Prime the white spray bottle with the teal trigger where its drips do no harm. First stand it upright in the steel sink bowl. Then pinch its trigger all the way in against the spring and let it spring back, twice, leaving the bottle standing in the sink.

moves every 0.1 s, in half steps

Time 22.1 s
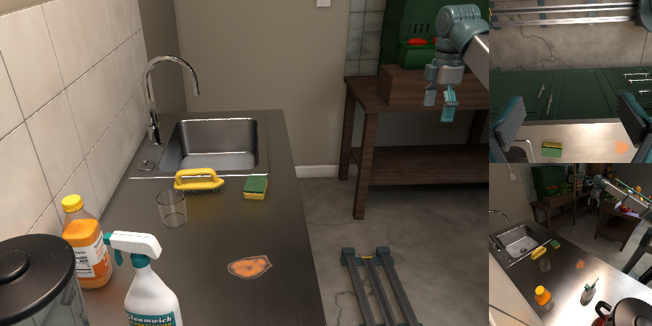C530 R621603480500600500499500400096e624555457

R500500500500500500495
R487500493
R470498484500500500485
R441498465
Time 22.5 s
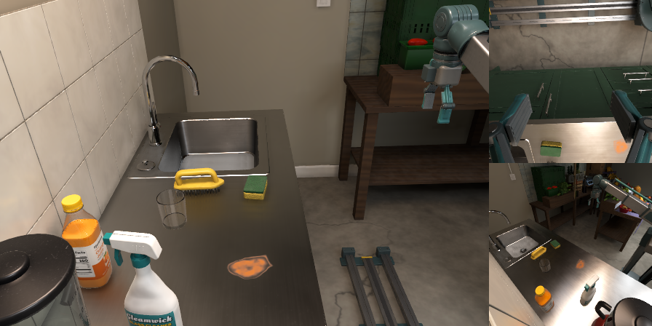C530 R618603479500600500499500400081e622555456

R414496448500502500484
R393496436
R381496430
R376498429500502500500
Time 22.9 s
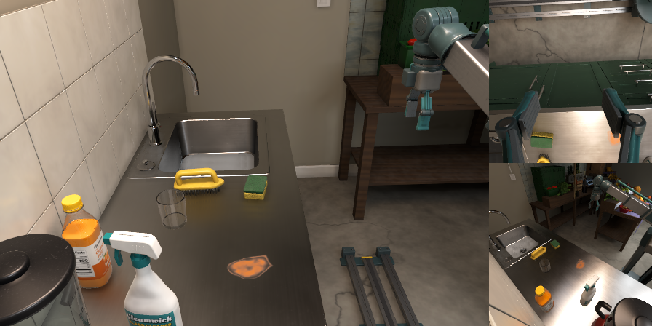C530 R601602469500600500498500400069e609555447

R375496428
R375496428500504500500
R375496428
R375496428
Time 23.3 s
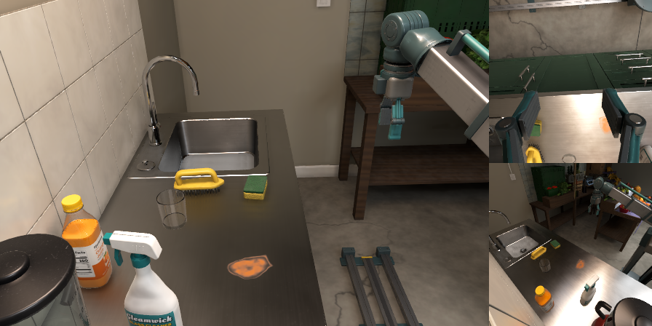C530 R583602458501600500496500400069e591554436

R376496426499502502500
R376496426
R376496426500504503500
R373496427
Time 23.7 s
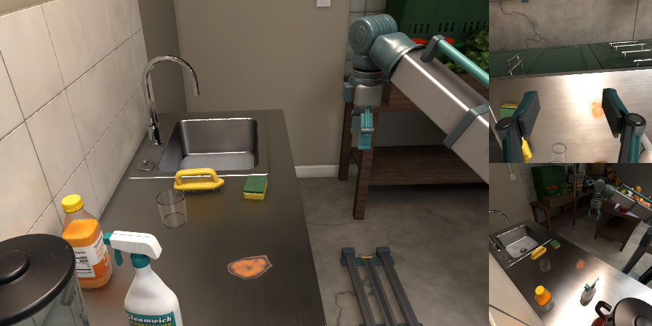C530 R563601446500600500495500400069e573554426

R373496427
R373496427499502502500
R375496428
R375496428
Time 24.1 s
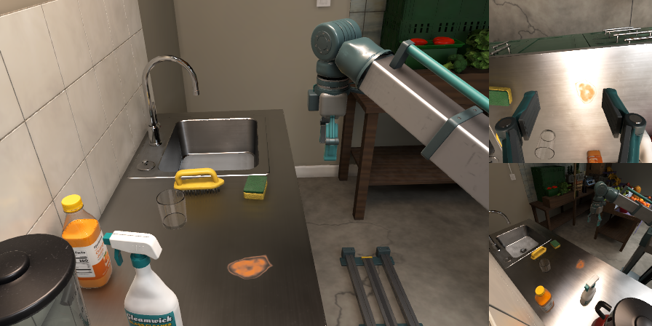C530 R539600433500600501494501400069e555553415

R375496428500502500500
R376496426
R376496426500504500500
R376496426
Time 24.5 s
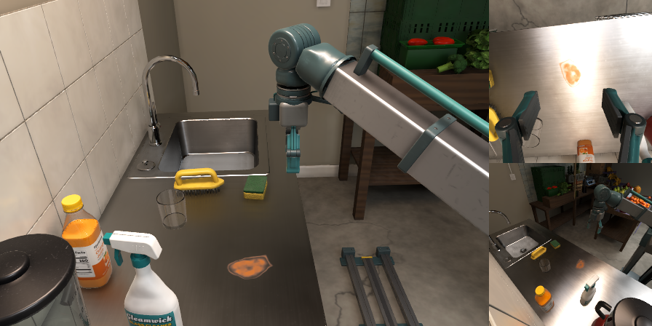C530 R519599421500600501492501400069e537552405

R375496428
R375496428499502502500
R375496428
R375496428499502502500
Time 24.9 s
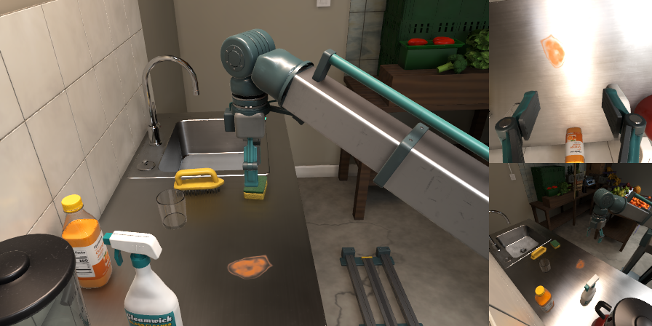C530 R498599409500600501491501400069e518552396

R375496428
R373496427499502502500
R373496427
R376496426500504500500
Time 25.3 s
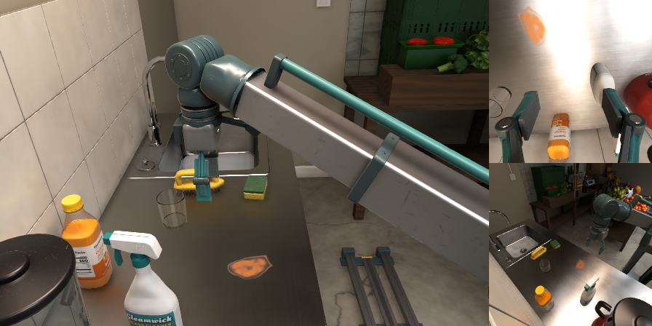C530 R477598397500600500490500401069e500550386

R376496426
R377496427
R379496428499502502500
R394496439
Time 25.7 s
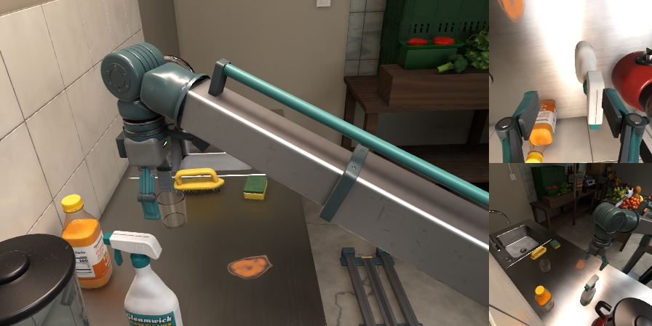C530 R457598385500600501488501401069e480549376

R414496451
R446498469
R471500482
hold
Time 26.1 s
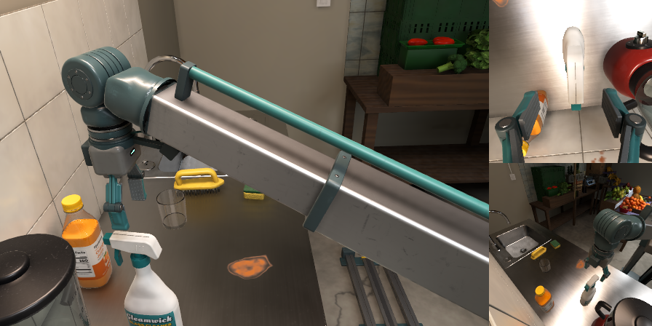C530 R448597380500600500488500401069e470549371

hold
R500500500
hold
R500502500500500500496
R500514500
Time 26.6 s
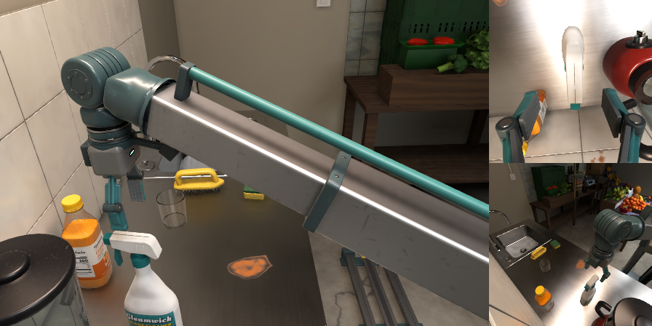C530 R448597380500600500488500401069e470549370

R500532497500500500489
R500550497
R499562494500500500490
R499568494
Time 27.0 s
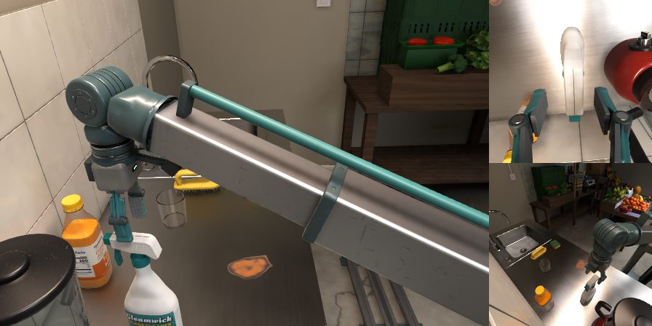C530 R448604379500600500488500401053e470555370

R497568493500502500493
R498560496
R498546496
R500530497500500500500
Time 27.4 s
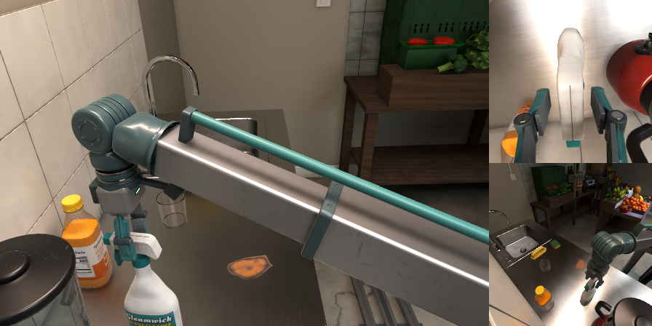C530 R447615378500600500487500401046e470564369

hold
hold
R500500500500500500460
R500500500500500500460
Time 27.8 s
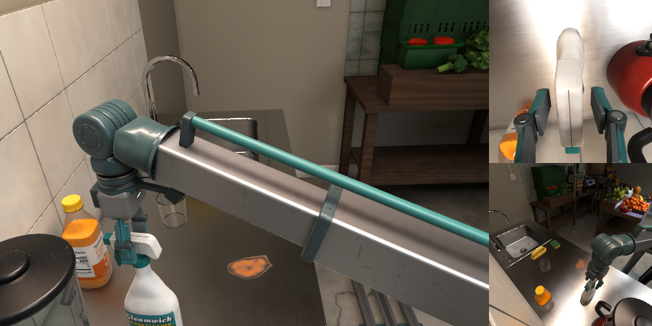C530 R447616378500600500487500401046e470566369

R500500500500500500460
R500500500500500500460
R500500500500500500467
hold
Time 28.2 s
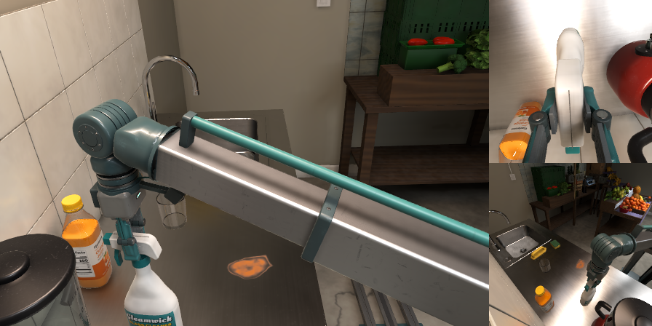C530 R447616378500600500487500401024e470566369

hold
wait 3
R500480500500504500500
R500456503500508500500
R504424518500516500500
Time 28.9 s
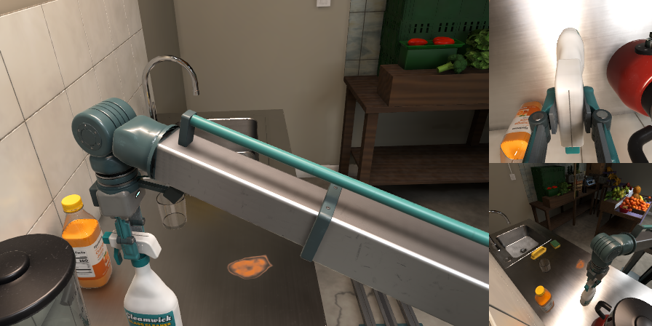C530 R447615378500600500485500401024e470564369

R513400536500522500500
R519390563500528500500
R525392582500530500500
R531406598500532500500
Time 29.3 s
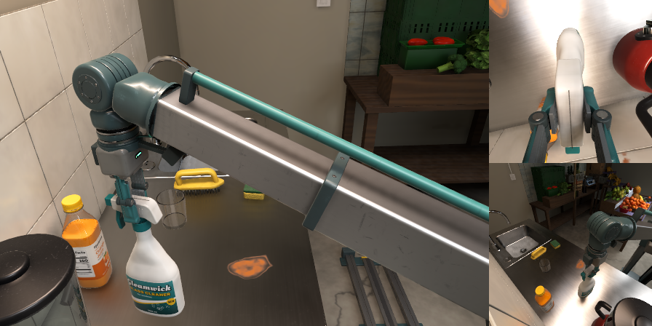C530 R450599387500600500472500404024e471550377

R534422608502532501500
R537442617502532501500
R537458624500532500500
R540474627500530500500
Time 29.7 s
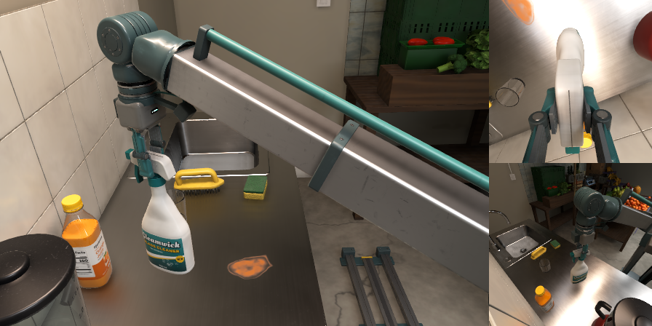C530 R455588405500600500455500411024e476540393

R539486628500530500500
R537494630500530500500
R540496629500530500500
R540496629500530500500
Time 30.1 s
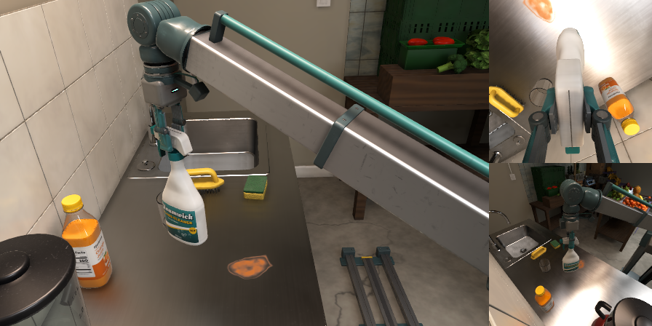C530 R461587426500600500440500420024e480539413

R540494629500530500500
R538494626501528498500
R536492619501526498500
R531494598500522500500
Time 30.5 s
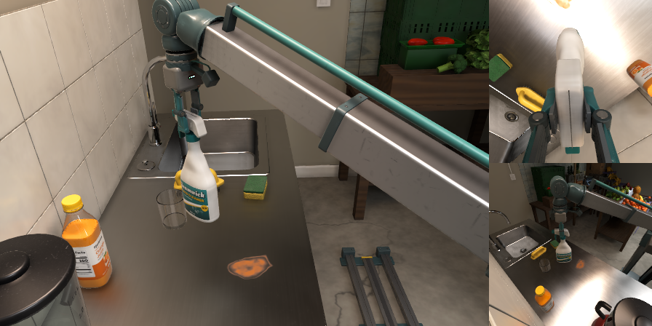C530 R467587445500600500429500429024e485539432

R524494573502516501500
R514494542500510500500
hold
R502494504500502500500
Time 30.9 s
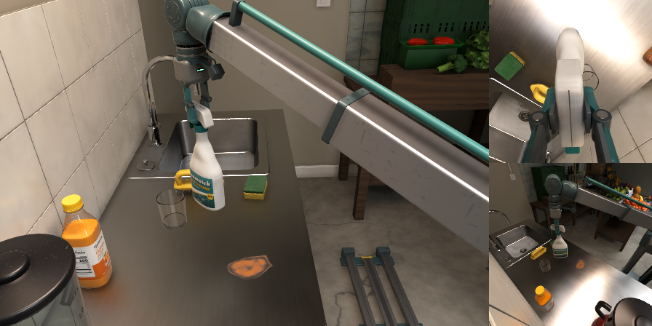C530 R470587457500600500423500436024e487539441

hold
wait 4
R501492498
hold
hold
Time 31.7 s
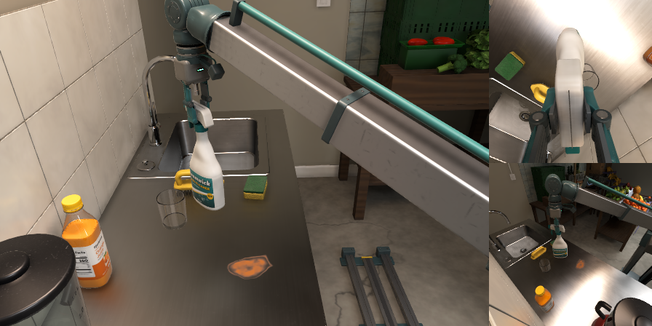C530 R470587457500600500423500437024e488539441

B500498500
B500492500
B500483500
B500473500
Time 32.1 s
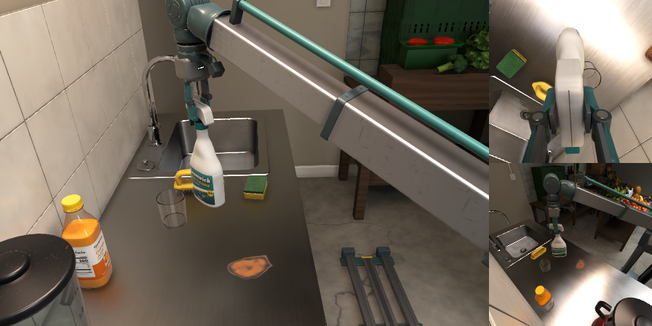C530 R470587461500600500423500437024e488539444

B500464501
B500456501
B500449501
B500443500
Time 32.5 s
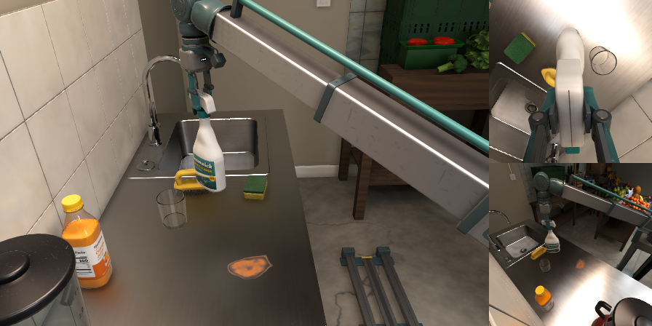C530 R470587480500600500423500436024e488539461

B500437501
B500433501
B499431501
B499430501
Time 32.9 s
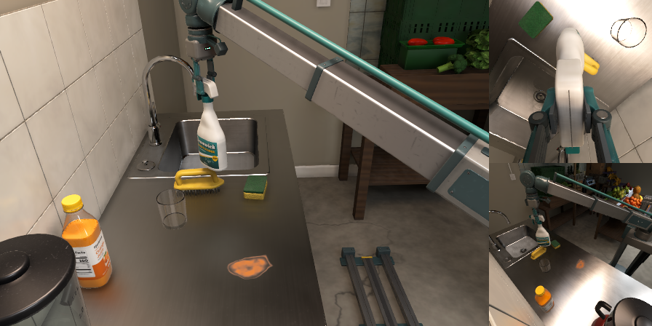C530 R470587509500600500423500436024e488539489

B500429501
B500429501
B499431501
B499435501
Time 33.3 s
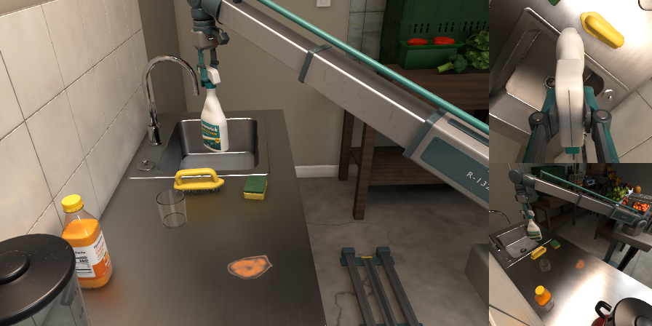C530 R470587538500600500423500436024e488539519

B500440501
B500446500
B499452500
B499460500
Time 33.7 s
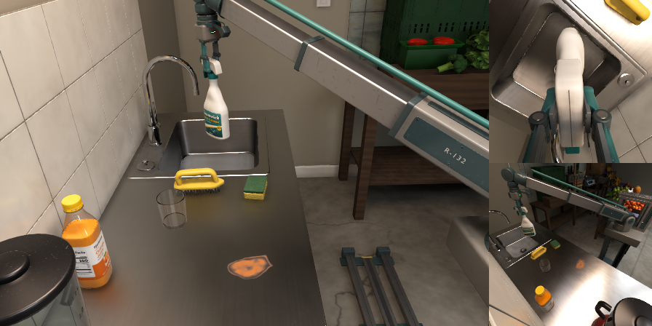C530 R470587561500600500423500436023e488539542

B500468501
B500476501
B500485500
hold
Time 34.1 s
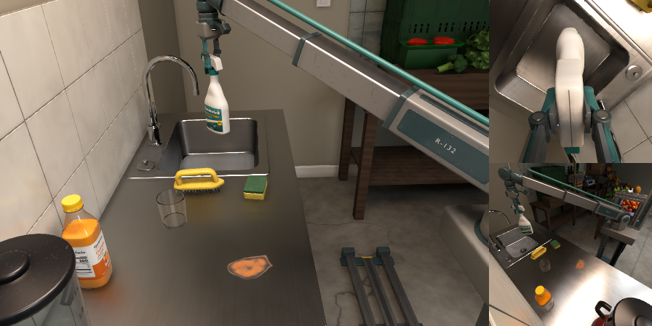C530 R470587569500600500423500436024e488539553

hold
hold
hold
hold
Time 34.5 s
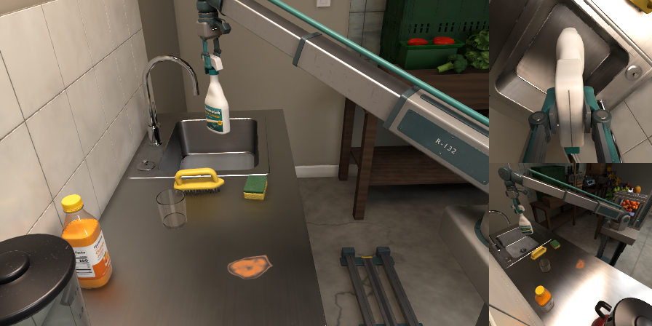C530 R470587569500600500423500436024e488539553

hold
hold
R492510501500506500500
R480532503500514500500
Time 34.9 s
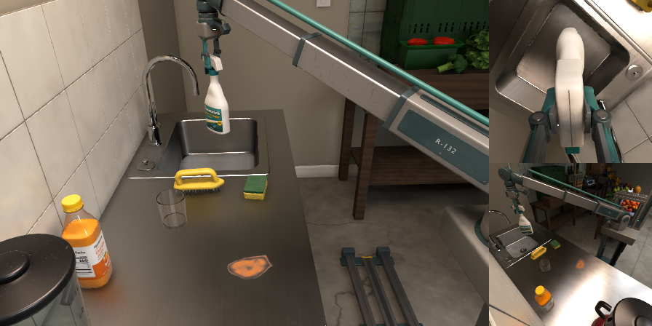C530 R470588569500600500423500436024e488539553

R464562506500524500500
R451584506500532500500
R443600508500538500500
R441608509500540500500
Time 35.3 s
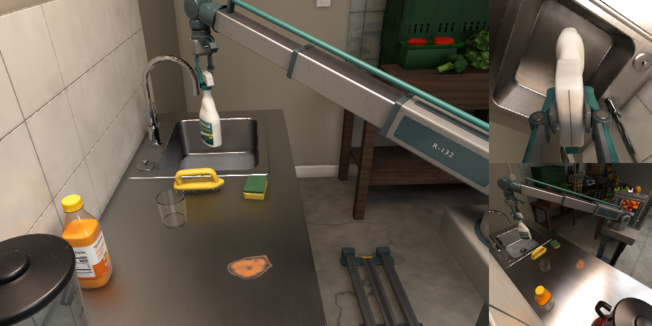C530 R462603570500600500412500452023e481551554

R448616507498542499500
R461622506498542499500
R475626504500540500500
R489626502500538500500
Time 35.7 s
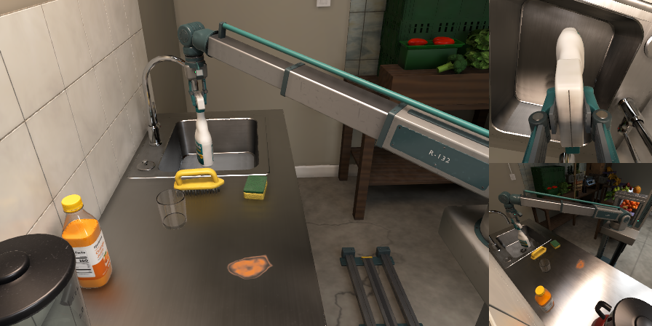C530 R455624572500600500403500474023e474569555

R496628499500536500500
R501626498498536499500
R501616498498532499500
R501600498500528500500
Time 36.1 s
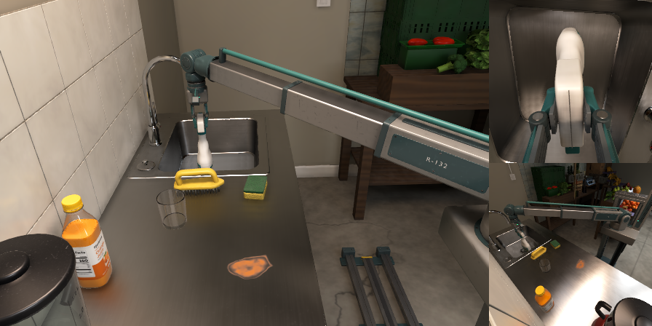C530 R455645571500600500400500493023e474589555

R501574498500520500500
R501550498500512500500
R501534498
R501524498
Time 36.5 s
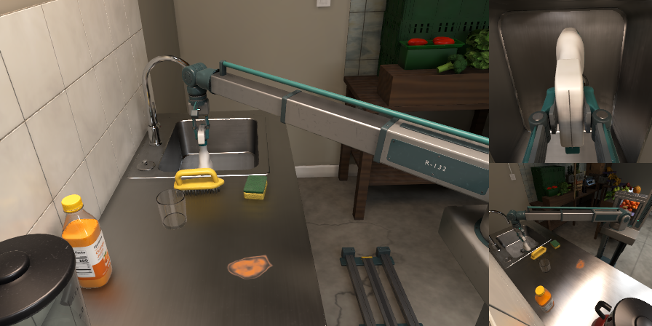C530 R455655571500600500400500500023e474600555

R503520500500502500500
R503520500
hold
R500504500
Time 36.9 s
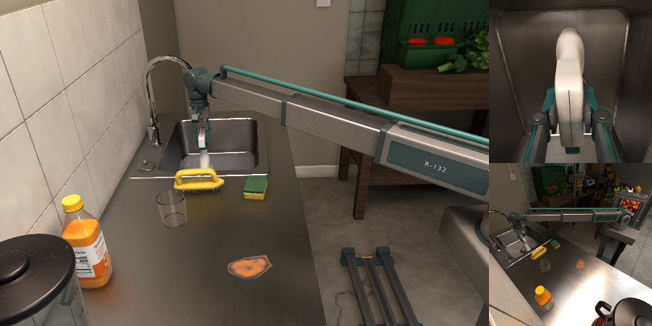C530 R455659571500600500400500501024e474603555

hold
hold
R500506500500500500531
hold
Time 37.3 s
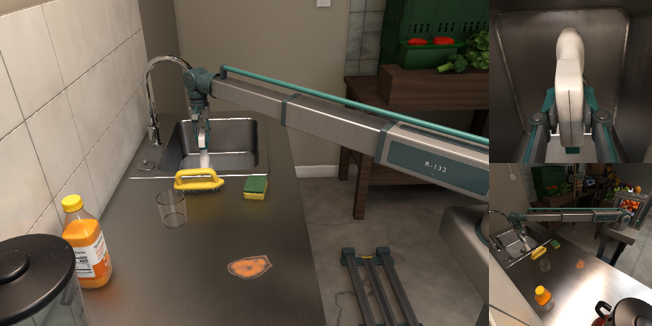C530 R455659571500600500400500501026e474603555

hold
R500502500
hold
hold
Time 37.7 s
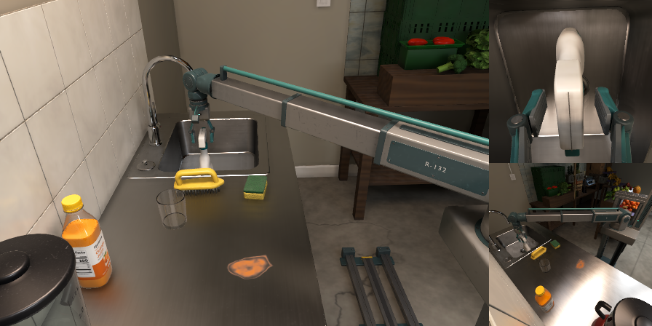C530 R455659571500600500400500501055e474604555

R500496500502496501513
R503488500504492505500
R504480501509482509518
R507470500513474512500
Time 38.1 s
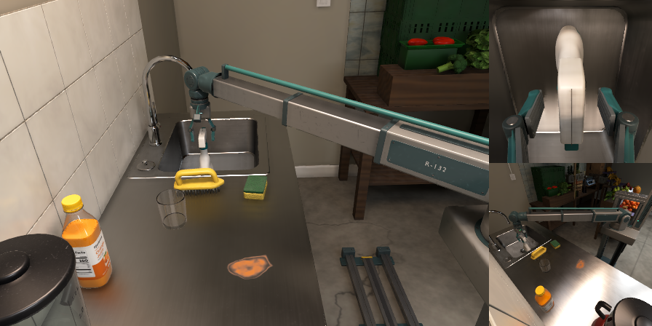C530 R455657571497600503400497495066e475602554

R509466501517468517517
R510464503519464519500
R515468503520462520504
R516472505520460520500
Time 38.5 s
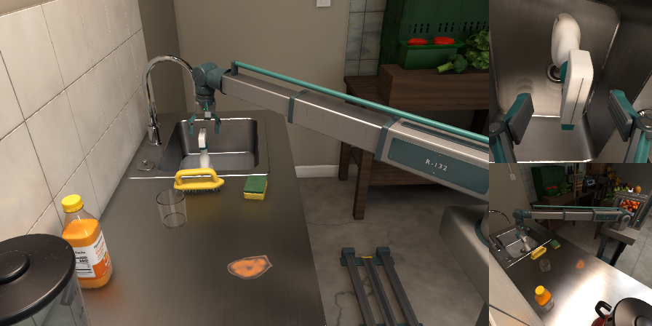C530 R457652572485598511404489474082e483598550

R519480504520460520500
R522486504520460520500
R525492503520460520500
R525496503520460520500
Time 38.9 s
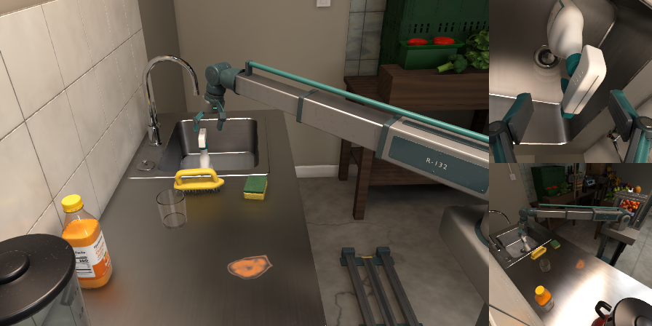C530 R461649572471594517414483452082e494598546

R528500503520460520500
R528504503520460520500
R528506503520460520500
R525508503520460520500
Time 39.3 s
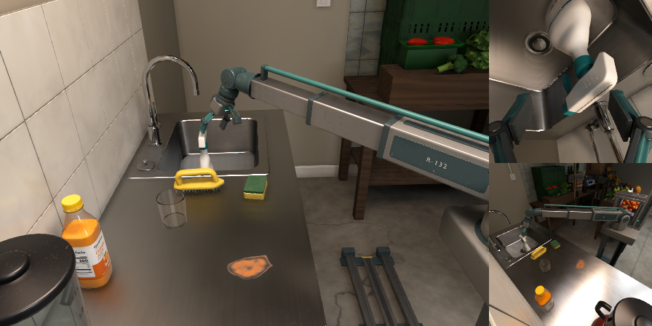C530 R465650573457588520430481431082e506601544

R522512504520460520500
R516516505520460520500
R512520504520460520500
R508522503520460520500
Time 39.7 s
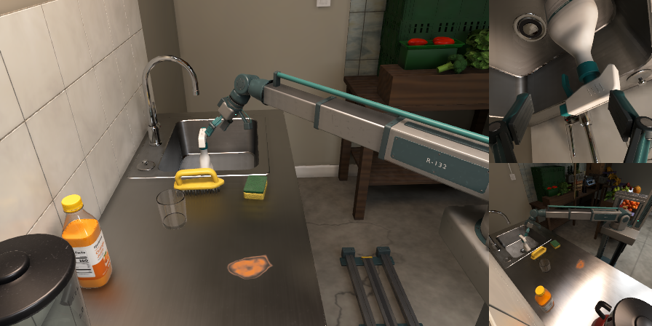C530 R468653573443580518450483415082e516607545

R505524504520460520500
R499528502520460520500
R493532502519460521500
R490534503521460523500
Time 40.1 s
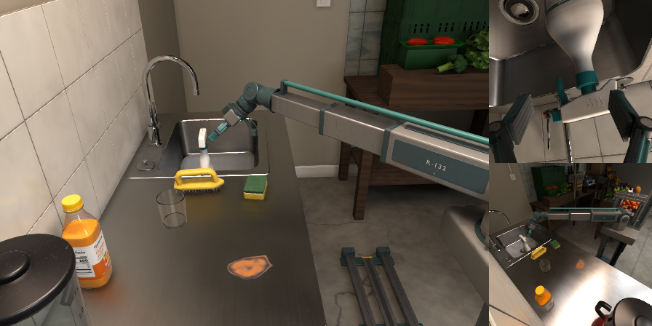C530 R467657574431571512472489405082e523616548

R489534505520462520500
R489534502520462520500
R489530502517468517500
R492524501513474512500
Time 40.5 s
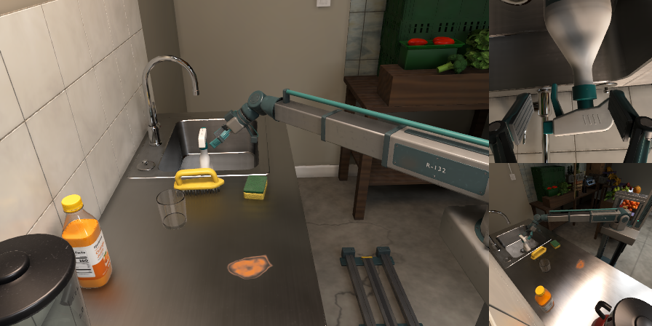C530 R466663574422562504493497400082e526625552

R494516501509482509500
hold
hold
hold
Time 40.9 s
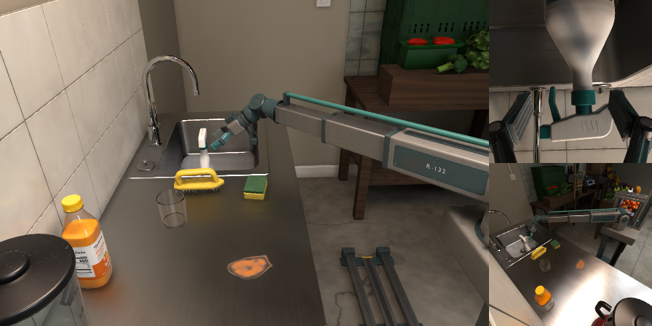C530 R465664574420560501499500400082e526628555

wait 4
R500502500
hold
hold
R486510499
R471520499500500500496
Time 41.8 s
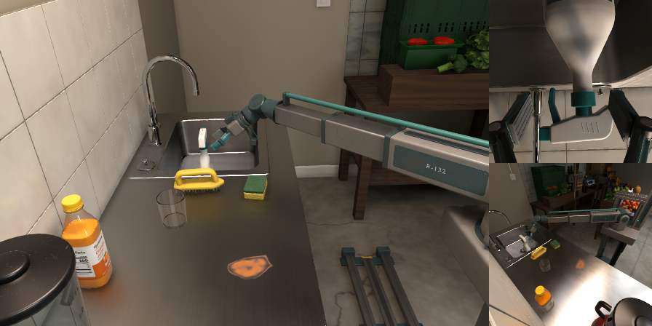C530 R464665574420560501499500400082e526629555

R457530498
R451534499500500500495
R453532500
R458528499
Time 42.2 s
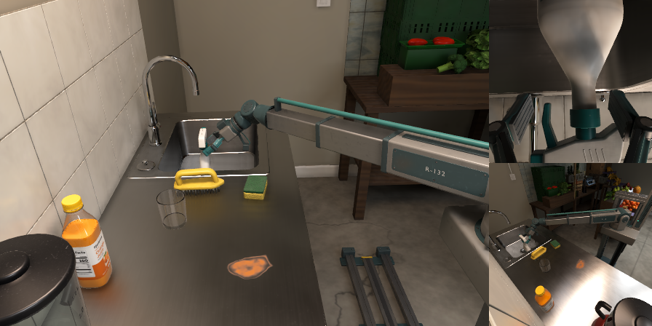C530 R457670574420560501499500400082e519633555

R471520499
hold
hold
R500500500500500500483
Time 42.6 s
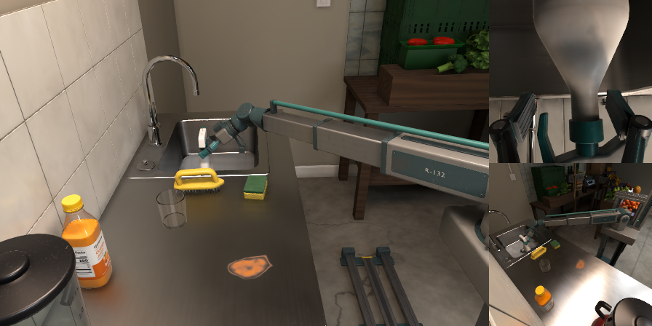C530 R454672574420560501499500400077e516636555

hold
R498500499
hold
R500500497500500500490
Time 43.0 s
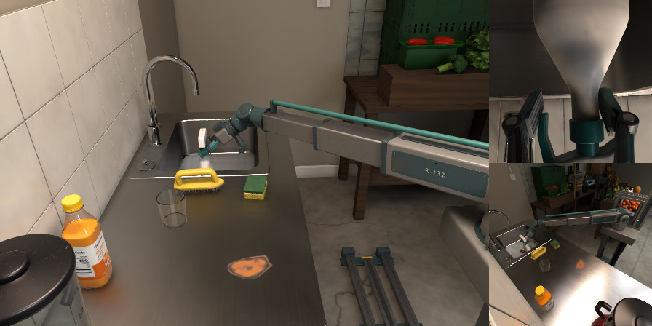C530 R454672574420560501499500400061e516636555

hold
R501500496503500500490
R501500496503500500490
R501500496503500500490
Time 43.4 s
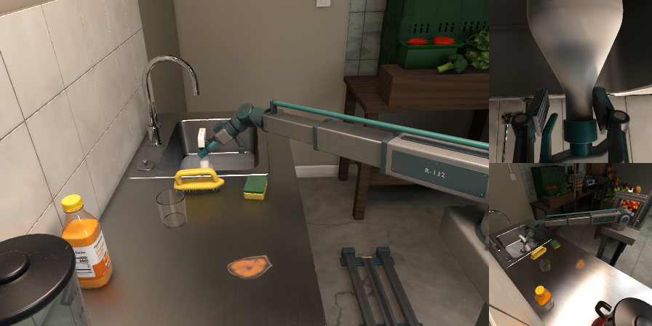C530 R454672573420560500499499400049e516636554

R500500497503500500490
R500500500503500500490
R500500500503500500490
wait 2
R500500503503500500510
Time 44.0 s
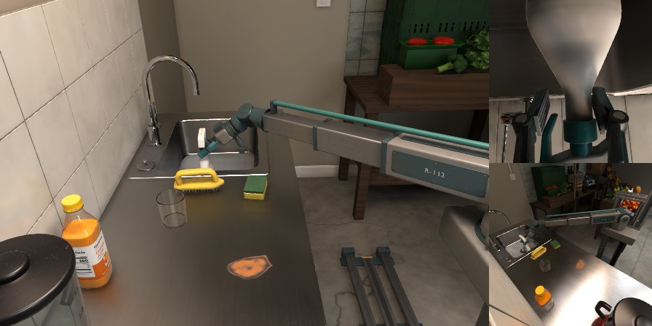C530 R454672573420560500499499400048e516636554

R500500503503500500519
R500500507
R500500507503500500519
hold
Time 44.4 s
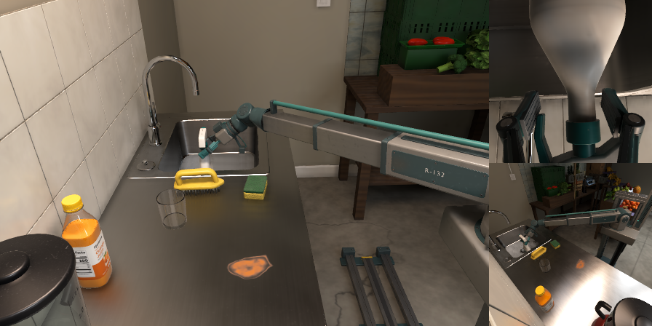C530 R454672574420560501499500400073e516636555

hold
hold
R500500500500500500486
hold
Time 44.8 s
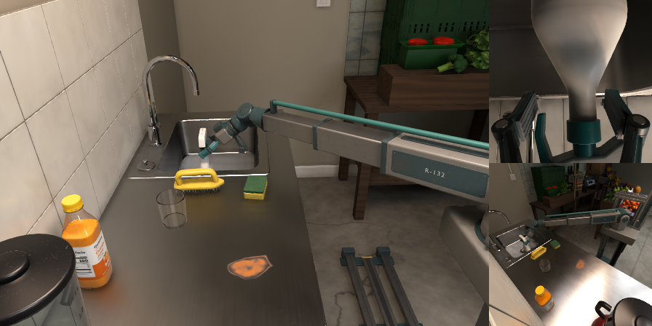C530 R454672574420560501499500400074e516636555

hold
hold
R498500499500500500490
R500500497
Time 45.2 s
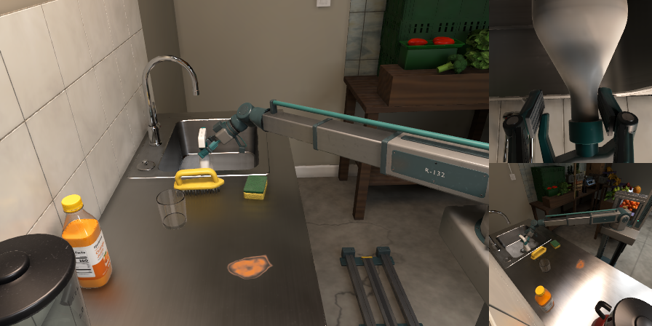C530 R454672574420560501499500400060e516636555

R501500496500500500490
R501498496502500501490
R501500496
R500500497503502500490
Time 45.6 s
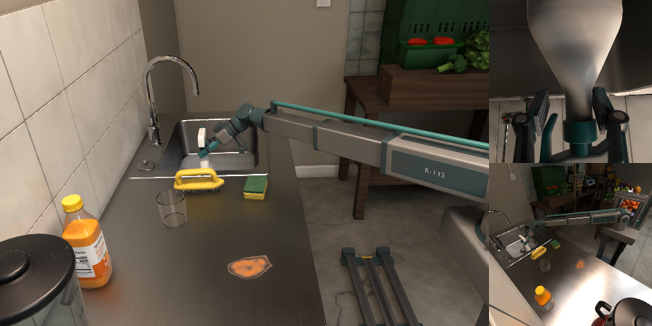C530 R454672573420560500499499400049e516636554

R500500497501500498490
R500500500501500498490
R500500500503500500500
hold
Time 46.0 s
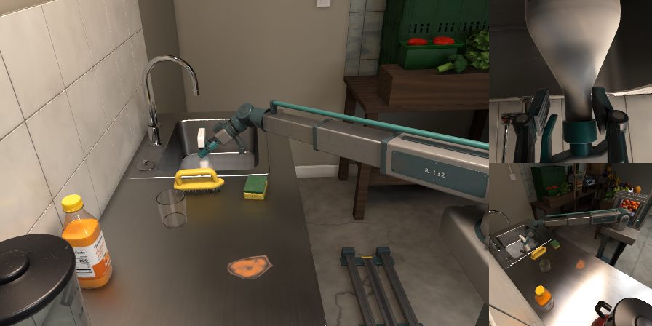C530 R454672573420560500499498400047e516636554

hold
hold
hold
R500500503503500500510
R499500504503500500519
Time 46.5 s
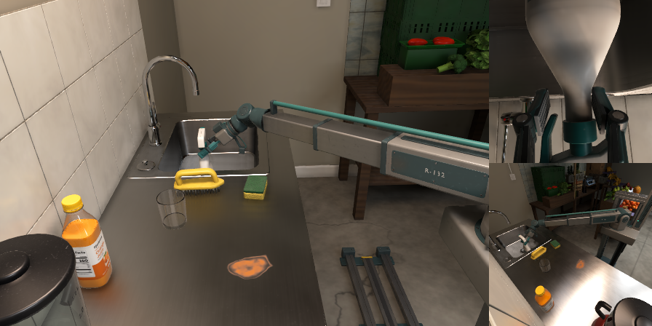C530 R454672573420560500499499400047e516636554

R500500507
R500500510503500500532
R501498506
R502498504
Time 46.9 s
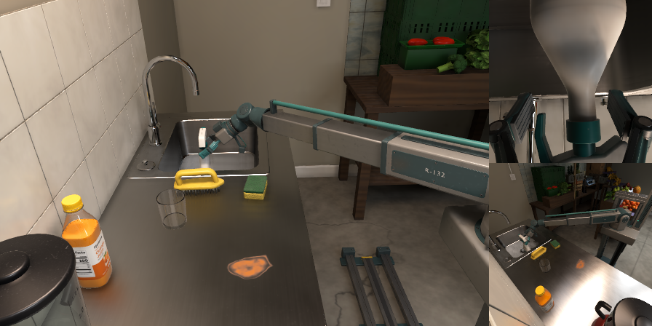C530 R454672574420560501499500400081e516636555

R516488502
R532478501
R552462500
R564450500500500500503
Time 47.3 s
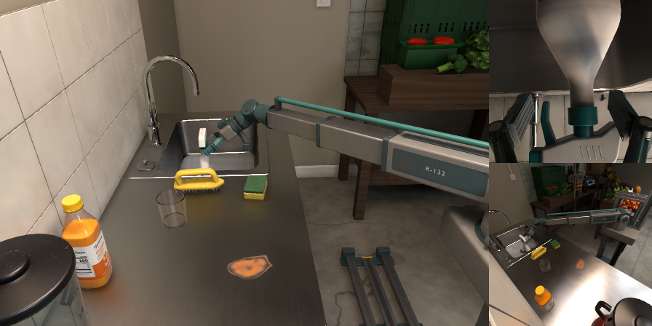C530 R458669574420560501499500400081e520633555

R570442499
R572434500500500500508
R564420500
R556406498500500500513
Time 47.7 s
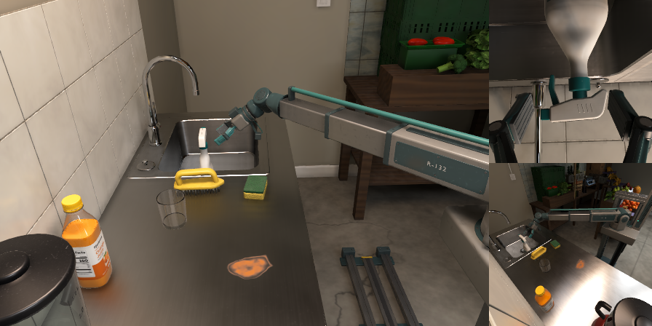C530 R470657574420560501499500400083e530624554

R546394499
R538394498500500500509
R528410498
R520430500
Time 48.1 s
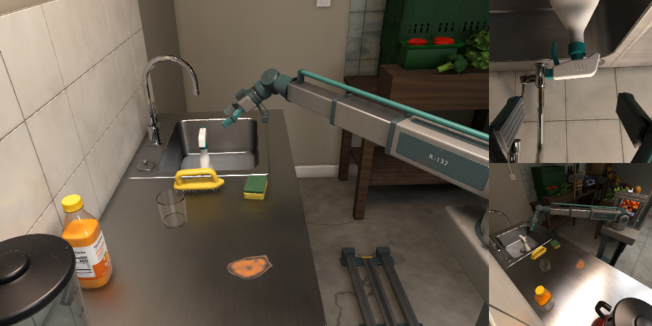C530 R477641574420560501499500400096e537609553

R512460501
R506480502
R502494501
hold
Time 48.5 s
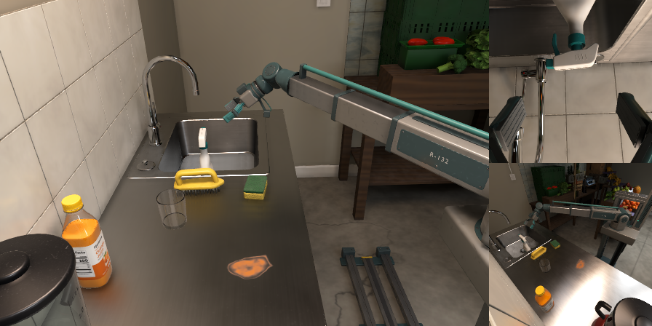C530 R478637574420560501499500400096e538604553

hold
hold
hold
hold
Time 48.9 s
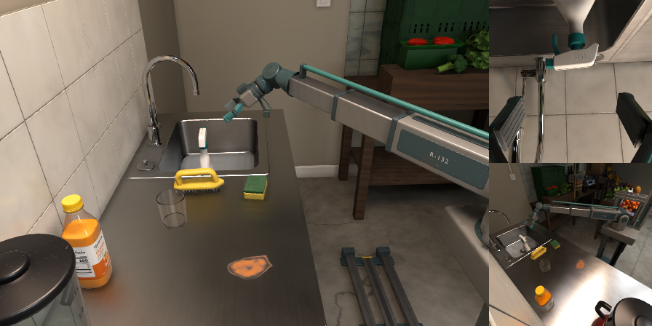C530 R478637574420560501499500400096e538604553

hold
hold
hold
hold
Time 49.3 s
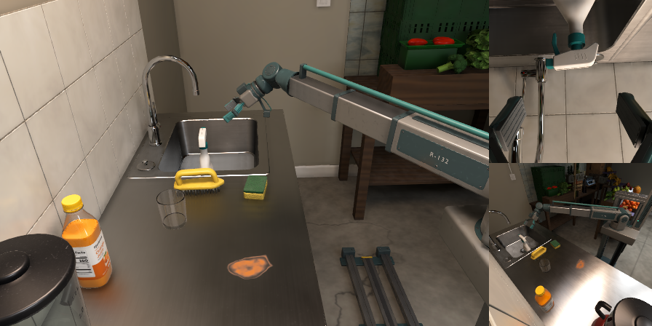C530 R478637574420560501499500400096e538604553

done
